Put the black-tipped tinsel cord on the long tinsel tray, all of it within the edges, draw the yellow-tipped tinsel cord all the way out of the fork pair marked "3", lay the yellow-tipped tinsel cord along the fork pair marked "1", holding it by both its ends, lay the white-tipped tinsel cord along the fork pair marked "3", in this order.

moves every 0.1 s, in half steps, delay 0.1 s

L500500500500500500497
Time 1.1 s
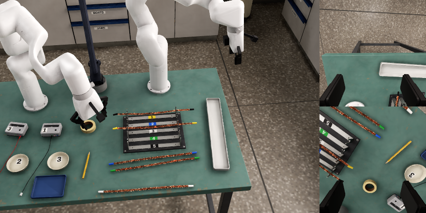C546 R433759479513599499424509436089e348676549 L593761580512599490511489401089e482676593

L493502493498508500500
L481506481496520499494
L470512471492532499500
L465514466492538501496
L463514465490538500500
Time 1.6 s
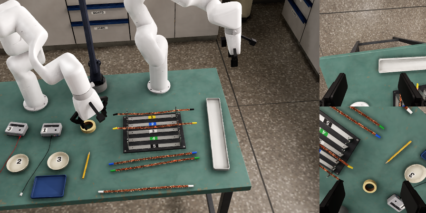C546 R433759479513599499424509436089e348676549 L588763575510598484492485401080e479677595

L462512461490540500496
L462512463490540500500
L460514461490542500496
L462514463490540500500
L461514465490540500496
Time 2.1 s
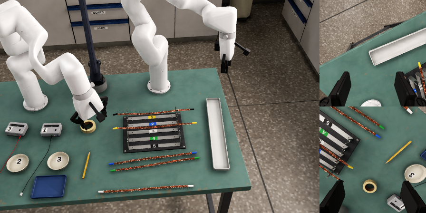C546 R433759479513599499424509436089e348676549 L578766566503596474459477412072e475678600

L459514465490540498500
L459514467490540498497
L457514466490542500500
L459512467490542500496
L457514468490540500500
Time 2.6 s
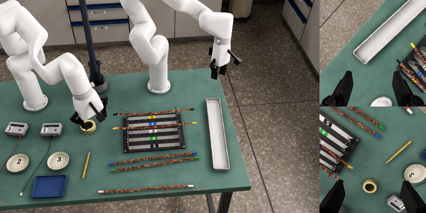C546 R433759479513599499424509436089e348676549 L568769557493594467431472434063e474679605

L457514468490540500496e502502511
L456512470490540500500
L454514470490542500496
L454514472490540500500
L456512472490540500496
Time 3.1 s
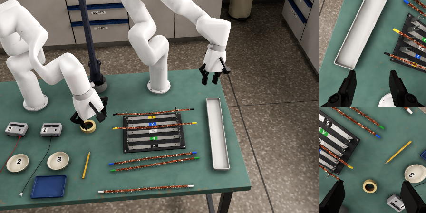C546 R433759479513599499424509436089e348676549 L557773549481591464412468465055e475680608

L454514474490540500500
L453514476490540500496
L453512478490540500500
L453512478490540500496
L451514478490542500500
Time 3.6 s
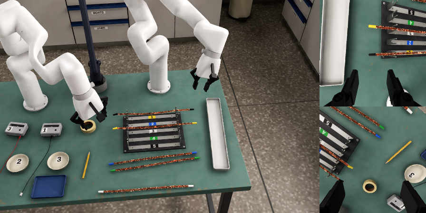C546 R433759479513599499424509436089e348676549 L546776543469588465406466500045e478680611

L451514480490540500497
L451512480490540500500
L450512482490540500496
L450512482490540498500
L450514483490540498500
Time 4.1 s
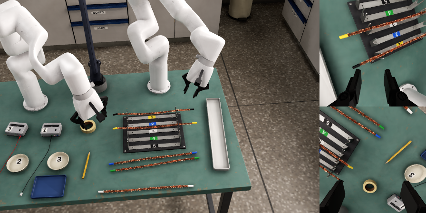C546 R433759479513599499424509436089e348676549 L533779538457586471412468535038e482679613

L450514485490542500500e513496494
L450512485492542501500
L448512485492542501500
L449512487490540500500
L449512489490540500500
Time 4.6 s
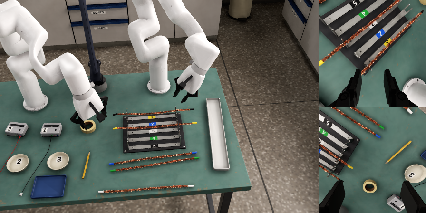C546 R433759479513599499424509436089e348676549 L520782535449584481430473566038e486678612

L451512490490540500500
L449512491490540500500
L446512493490540500500
L447510491490540498500
L448512493490540498500
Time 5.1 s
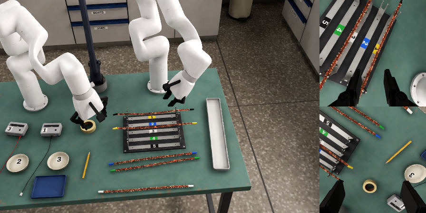C546 R433759479513599499424509436089e348676549 L508785532445583493458480588038e490677611

L448512493490540500500
L450512496490540500500
L454510494492536501500
L460508497492530499500
L476506498496518499500
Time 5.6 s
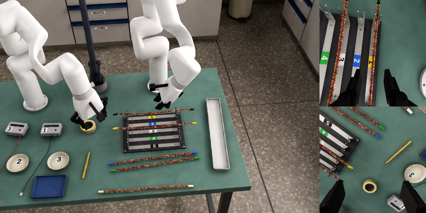C546 R433759479513599499424509436089e348676549 L495788531445583505490487599038e494676608

L488502500498510500500
hold
hold
hold
L498514502
L495528503500498500493
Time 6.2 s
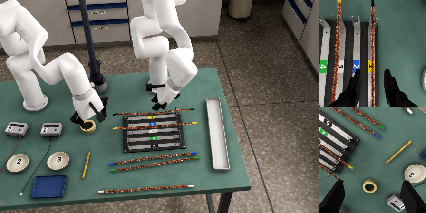C546 R433759479513599499424509436089e348676549 L494789531445583506492488599038e494676608

L489546506
L489552504498500500489
L488552508
L491542505500500500491
L493528503
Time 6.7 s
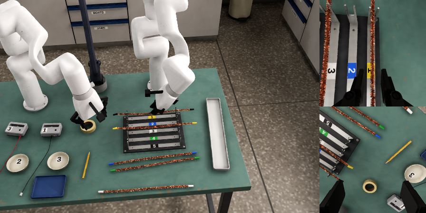C546 R433759479513599499424509436089e348676549 L492800532445583506492488599025e497674598

L495520503500500500475
L498512502
L498508500
hold
hold
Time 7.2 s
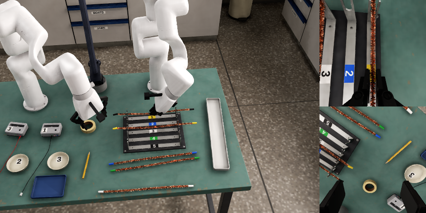C546 R433759479513599499424509436089e348676549 L491804532445583506492488599009e498674595

hold
L502482500
L502462500
L502430498
L500412500500498500500
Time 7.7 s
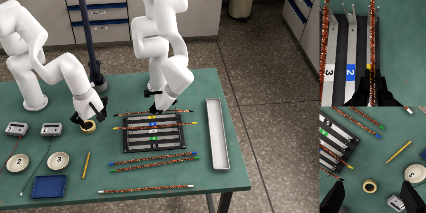C546 R433759479513599499424509436089e348676549 L491797533445583506492488599009e496675603

L509404495500488500500
L519414495500478500500e459526574
L541436487500470500500
L560454480498464498500
L575478476498460498500
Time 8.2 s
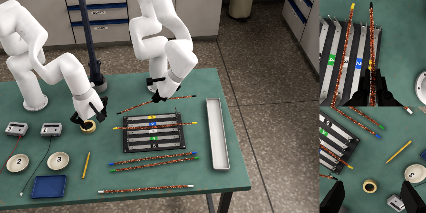C546 R433759479513599499424509436089e348676549 L498778530446584494472489595009e487681620

L580492473498460498500
L584500472498460498500
L584500474496460497500
L582500473497460495500
L582500473497458495500
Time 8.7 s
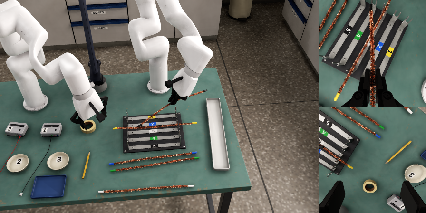C546 R433759479513599499424509436089e348676550 L519777524453585475442492581009e488679614

L582500473497460495500
L584500474496458497500
L582500473498460498500
L579500475497460495500
L579500475497460495500
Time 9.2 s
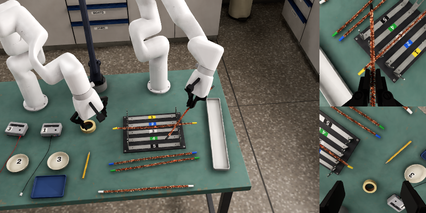C546 R433759479513599499424509436089e348676549 L539777517467585459417495556009e491676607

L581500475497458495500
L582500473497460495500
L582502473497460495500
L577514474496460497500
L569530475496460497500
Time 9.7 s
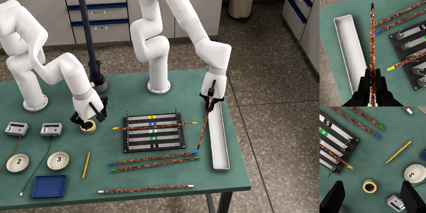C546 R433759479513599499424509436089e348676550 L559778511485584448403498525009e497675599

L552552482498462498500
L532562489499466496500
L515558496499478496500
L502544498
L500522500500498498500
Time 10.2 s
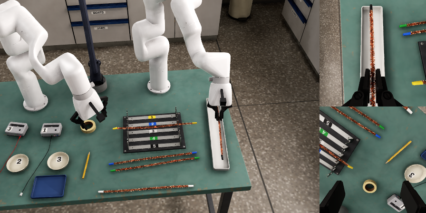C546 R433759479513599499424509436089e348676549 L567790509499584445400500502009e504675587

hold
hold
L498500500500500500500
hold
hold
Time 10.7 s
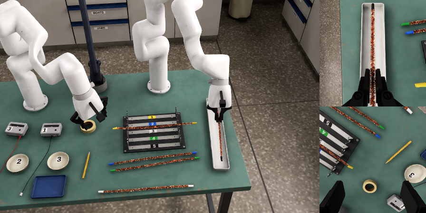C546 R433759479513599499424509436089e348676549 L567791509499584446400500502009e505675586

hold
hold
hold
L500518498
L500538498
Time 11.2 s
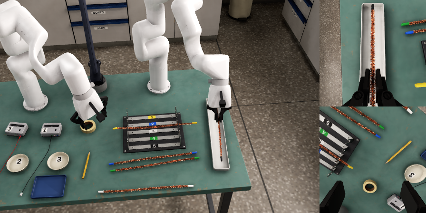C546 R433759479513599499424509436089e348676549 L567792508499584445400500502009e505675585

L498560500
L502562500
L500556502
L502542500
L500536500
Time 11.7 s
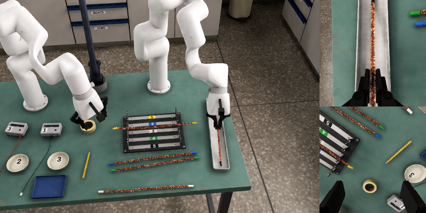C546 R433759479513599499424509436089e348676550 L567806508499584445400500502009e511678573

L498530500
L500518500
hold
hold
hold
hold
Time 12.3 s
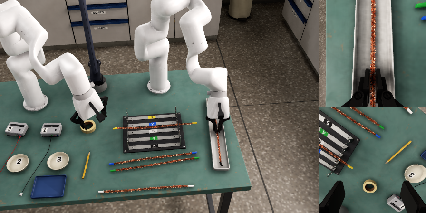C546 R433759479513599499424509436089e348676549 L567810508499584446400500502009e513679570

L498500500500500500511
hold
hold
hold
hold
hold
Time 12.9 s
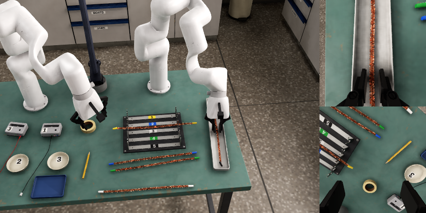C546 R433759479513599499424509436089e348676549 L567810508499584446400500502020e513679570

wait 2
R503506507499494496495 L500480500
R508514513497488493489 L500462500
R509522520496482489500 L502448498498508500500
R513524520496480487482 L498454502500518500500
R512526522496478487500 L502456500498530498500
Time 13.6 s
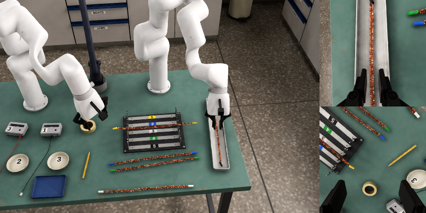C546 R435763482519598498432512428077e347676551 L567801508497584445400500507020e510677577

R512526522494478487487 L498460502499536496503
R512524522494478485500 L496460501499540496500
R512524522494478485491 L493460503499542496507
R512526522496478487500 L489464504498542498500
R514526525496478487491 L485466506498542498504
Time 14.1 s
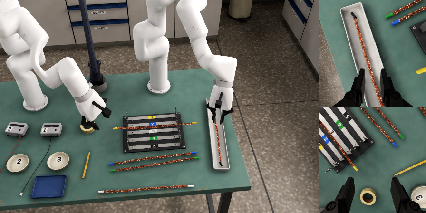C546 R439769488530595499449516415058e345675554 L566792509482584448408504539027e508675583

R512524522494478485500 L477468506498542498500
R512526524494478485490 L474472508499540496504
R512524524494478485500 L466480508498540498500
R512526522496478487490 L464486508498542498504
R512526522496478487500 L462494510500542498500
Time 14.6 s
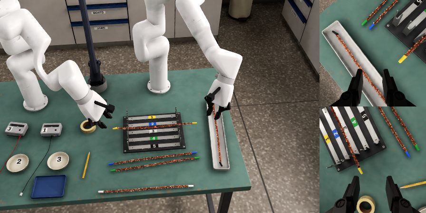C546 R441775493541591502468517407042e346675554 L558786511467584456428508569037e506675587

R514526523494478487496 L462498510499542496500
R512524522494478485500 L460502509499542496500
R514526527494476485500 L460504511498542498500
R512524522496478487500 L462504510500540498500
R512526522496478487500 L463506512500540498500
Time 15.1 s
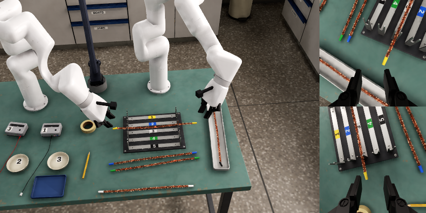C546 R445782499551586508489515402038e348676552 L549786513456585469457510590037e505675587

R512524522496478487500 L462506510499540496500
R512524522494480487500 L463506512499540496500
R509518518496484489500 L464504510498538498500
R506516515497488491500 L470504509500532498500
L483504505500520498500
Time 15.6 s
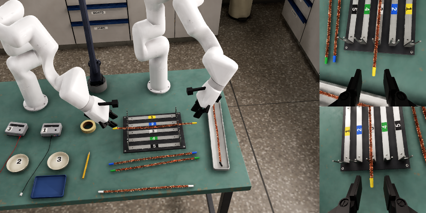C546 R447787504557581514506512401038e351677550 L540787516451586483488512599037e505675586

R503502505500496498500
hold
hold
hold
R504520503 L496520497
R509542508500500500491 L493542495500500500491
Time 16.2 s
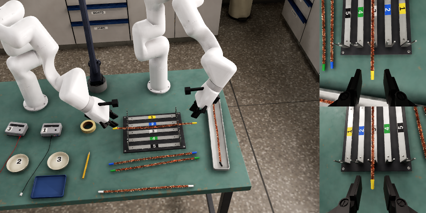C546 R448787504558580514508512401038e352677549 L539788516451586485492512599037e505675585

R512562512 L485560493
R515560509498500500487 L489560490500500500488
R509550506 L491550492
R507534507500500500469 L494534497500500500470
R504516501 L496516497
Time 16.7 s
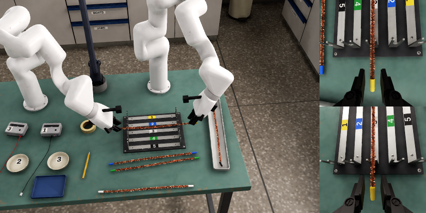C546 R450800507558580515508512401024e359682541 L537801514451586486492512599024e509677576

R500510500 L498510500
hold
L500500500
hold
hold
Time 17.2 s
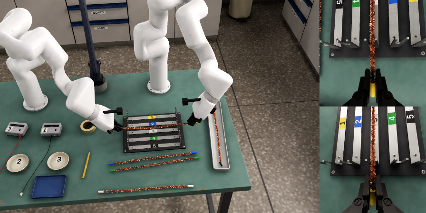C546 R451802507558580515508512401009e360682540 L536802514451586486492512599009e510677575

L500500500
R500492500 L500492500
R500476500 L500476500
R500454500 L500452500
R500430502 L500432502
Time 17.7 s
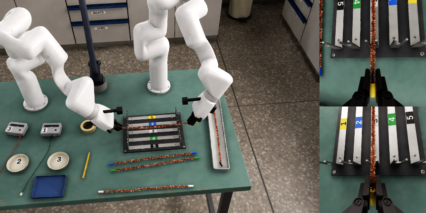C546 R451799507558580515508512401009e358680543 L536799514451586486492512599008e508676579

R498422514 L500422512
R495422530 L497424530500500500500
R489448555 L491446553
R487472577 L483474576
R483504586 L484504584
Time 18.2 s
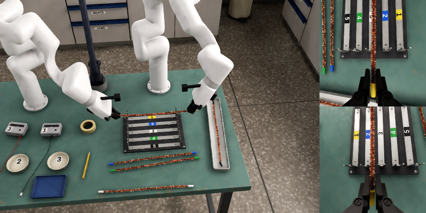C546 R449783514558580514508512401009e347675556 L535783521452586485492513599008e499674597

R485530579 L485528579e471504538
R489540555 L488538557
R494536534 L492536533
R497524516 L497524516
hold
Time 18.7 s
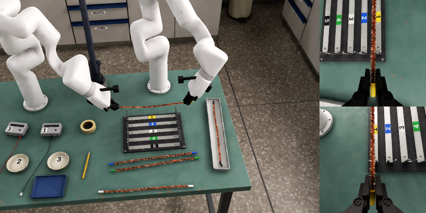C546 R446789528558580515508512401009e347675558 L532789536451586485492512599008e496675601

L500502502
L500500500
hold
R500500500
hold
R500510500 L500510500
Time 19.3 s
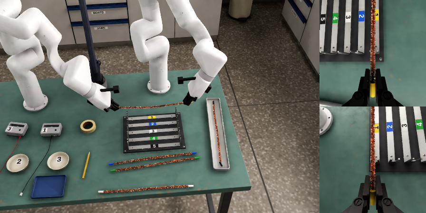C546 R446790529558580515508512401009e348675558 L532790536451586486492512599008e496675601

R500526500 L500526500
R500540500 L500540500
R502540502 L500540500
R500538502 L500536500
R500534500 L500534500
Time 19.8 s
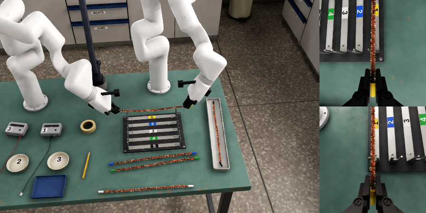C546 R446797529558580515508513401009e354677553 L532798536451586486492512599008e501674595

R500524498 L502524498
L500514500
R500504500
R500500500
hold
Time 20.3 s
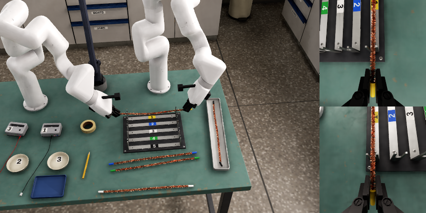C546 R446802529558580515508512401009e356678550 L532802536451586486492512599008e502674592

R500500500500500500517 L500500500500500500517
R500500500
hold
hold
hold
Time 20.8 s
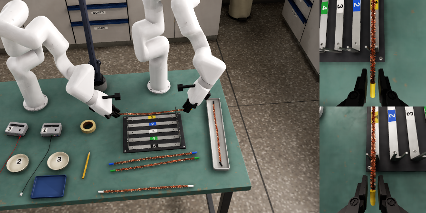C546 R446802529558580515508512401026e356678550 L532802536451586486492512599026e502674592

hold
hold
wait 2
R500484498 L500482502
R499466494 L500462502
R501438484498500500500 L501434496500500500500
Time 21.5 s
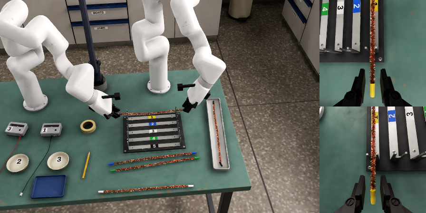C546 R447798528558580515508512401026e354677552 L532798536451586485492512599026e500674595

R497428471 L499422484502500502500
R497424443496502499500 L500424453502500502500
R491442419 L498444425503502505500
R492466401498500500500 L497470400505502505500
R492482391496500499503 L497486388503502505503
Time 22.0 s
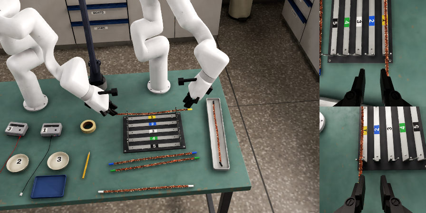C546 R445783511558581512507510401026e346675557 L532783521449585488492509599026e499674596

R490498389496500499500 L495498384503502505500
R490500389496500499506 L497502384503500505506
R491502387496500499500 L497504384
R490508391496500499504 L495508384502500502505
R490508391 L497510386502500502500
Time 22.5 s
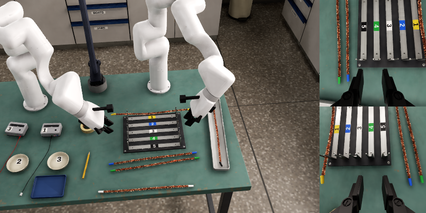C546 R443784486558581509507506400035e351678545 L531784495447584490493507600035e508677573

R490512393496500499503 L497514388503500505503
R490516389496502499500 L497516386503500505500
R490520391496502499500 L497520384
R490524391496502499500 L497522386502500502500
R490524393 L499524388501500504500
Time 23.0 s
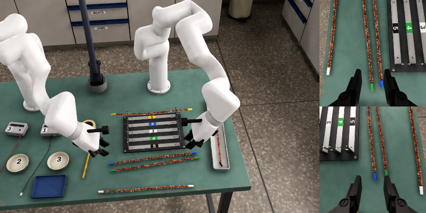C546 R441788459558581507506504400038e356685529 L531788466444583493493503600038e515688552

R491526395496500499500e524546439 L496526390503500505500
R491528397 L498530394
R494526406496500499500 L499528400502500502500
R493526420496502499500 L499524411
R494518440 L501518435502500502500
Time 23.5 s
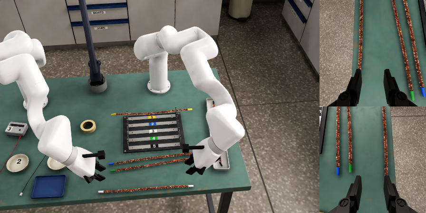C546 R439795435558581505506501400038e361697515 L530795441442581496494500600038e522709533

R498512463 L499510457
R501506484 L501506480
hold
hold
hold
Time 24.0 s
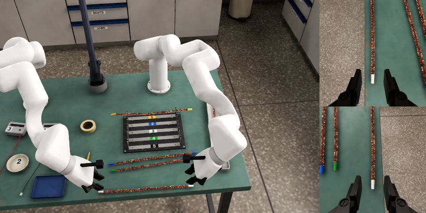C546 R439796430558581504506500400038e362701512 L530796435441581496494500600038e523715530

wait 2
R504518501498500500489 L498520500500500500489
R510540502500500500487 L494540501500500500487
R513562504 L488562502
R514560502 L488558500
R510542500 L492544497
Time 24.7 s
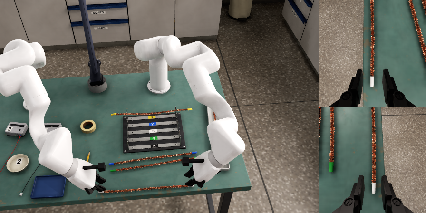C546 R441804430558581504506500400025e364705509 L529804435441581497494500600026e523718528

R506530501 L496530501
R504516499 L496518499
R504516501 L498514500
L498512500
hold
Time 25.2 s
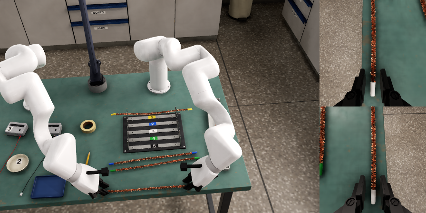C546 R442811430559581504506500400025e365708507 L528811435441581496494500600025e523720527

hold
R502504502500500500490 L500504500500500500490
R502504502500500500490 L500504500500500500490
R502504502500500500490 L500504500500500500490
L500504502500500500479
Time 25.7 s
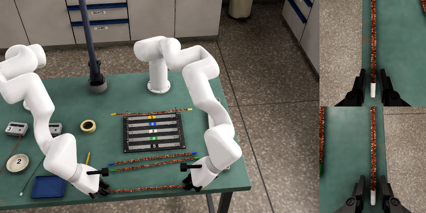C546 R442811430559581503506500400022e365708507 L528811435441581496494500600017e523720527

R500504500500500500481
hold
hold
hold
hold
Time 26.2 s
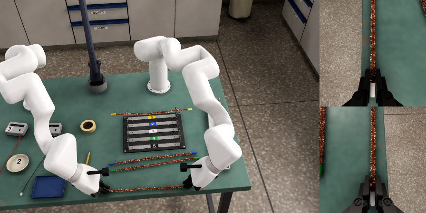C546 R442811430559581503506500400009e365708507 L528811435441581496494500600008e523720528

hold
hold
hold
R500484500 L500484500
R500462500 L500462502
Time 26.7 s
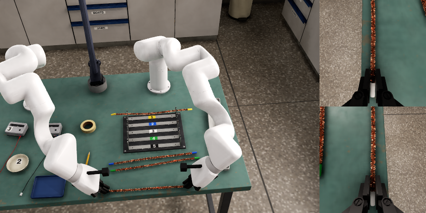C546 R442811430558581504506500400009e365708507 L528811435441581497494500600008e523720528

R500422500 L500424500
R499400504502500500500 L501400506
R502392525504498501500e488444547 L502390525
R504398547506498501500e489442555 L506396550
R509420579506498501500 L509422581
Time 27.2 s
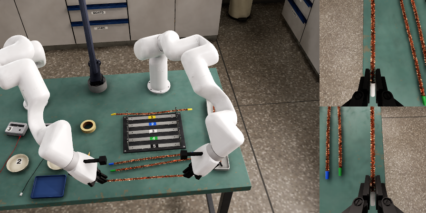C546 R443788435559581505506502400009e362696517 L528788440442581496494501600008e521706535

R508446599506500501500 L509448603
R511478613506498501500 L511476615
R510492619 L510490621502498500500
R512498620504498501500 L512498624
R510500621506500501500 L512500624
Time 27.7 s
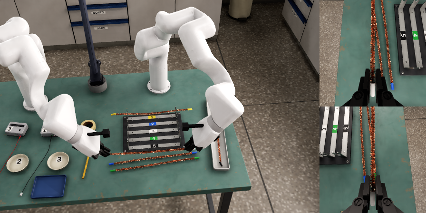C546 R445781462558581508507505400008e356684533 L530781468441581495492500600008e516687554

R512500622506500501500 L512500624
R510502619504498501500 L510500623
R512508620504498501500 L510508621
R511516615506498501500 L508516619
R510528607 L510530611
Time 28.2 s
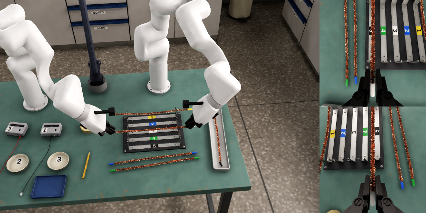C546 R447782492558581512508510401008e352678546 L532783498442581495492500600008e510678572

R507536590504500501500 L509534593500500500500
R505534568 L505534566
R503524541502500500500 L503524541
R501512516 L503512519500500500500
R501506506
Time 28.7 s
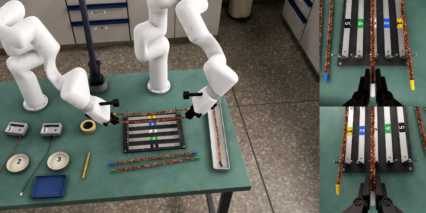C546 R448789506558581514507512401008e352677549 L533789514441581495492500600008e509676578

hold
hold
hold
hold
R500516500 L500518500
R500534500 L500534500
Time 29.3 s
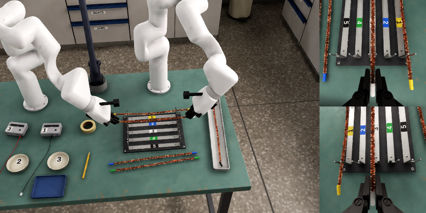C546 R448789507558580514508512401008e353678549 L534789514441581495492500600008e509676578

R498546502 L498544502
R500538498 L500538498
R500534498 L500534500
R500532500 L498532502
R500520500 L500518500
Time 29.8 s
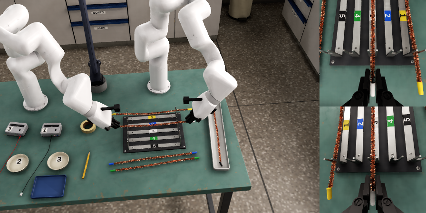C546 R448799506558581514508512401008e358680543 L534799514441581495492500600008e513678572

L500508500
hold
hold
hold
R500498500500500500517 L500500500500500500517
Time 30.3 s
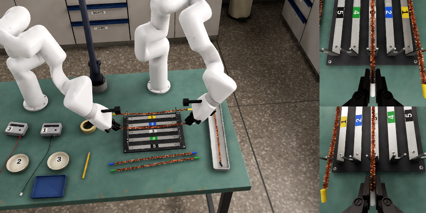C546 R448800506558581514508512401008e358681542 L534800514441581495492500600008e513679571

hold
hold
hold
hold
hold
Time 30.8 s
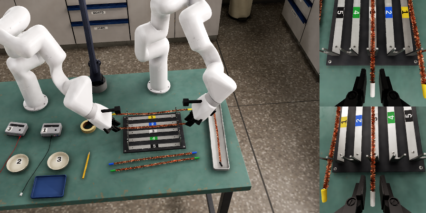C546 R448800506558581514508512401026e358681542 L534800514441581495492500600026e513679571

R498492500 L500490500
R498478498 L502476500
R495454495 L506452499
R489432494 L514432500
R476416496 L524416500
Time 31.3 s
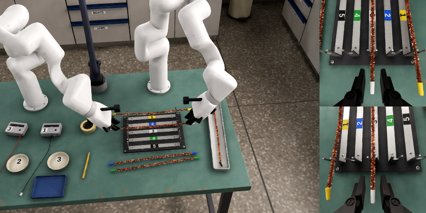C546 R448794506558580514508512401026e353678547 L534794514441581495492500600026e510677576

R462410498 L538412504
R449418502 L550414504
R446426505 L556426503
R450446508 L548444504
R463462504 L536462502
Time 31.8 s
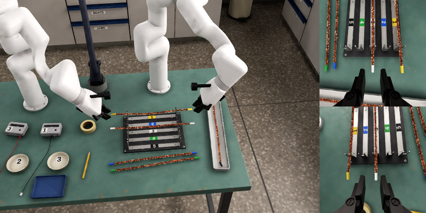C546 R437774506558581513507511401026e338674564 L545774514442581495492501600026e509676580

R479482505 L522480502
R490492500 L510492500
hold
hold
hold
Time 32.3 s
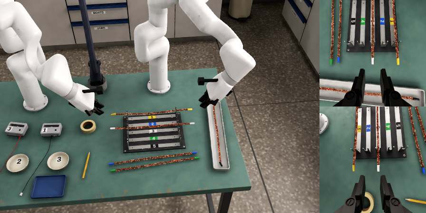C546 R433771507558580514507512401026e336674567 L549770515441581495492500600026e510676580

hold
hold
hold
hold
hold
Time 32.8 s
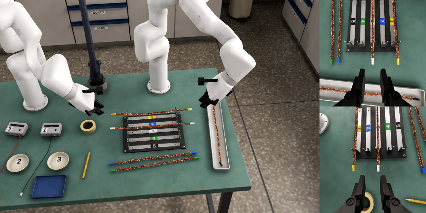C546 R433770507558581514508512401026e336674567 L549770515441581495492500600026e510676580

hold
hold
hold
hold
hold
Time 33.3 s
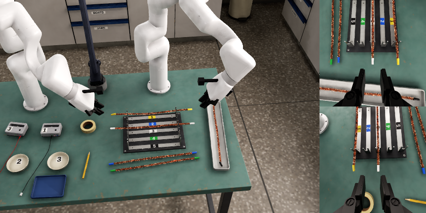C546 R433770507558581514508512401026e336674567 L549770515441581495492500600026e510676580

done
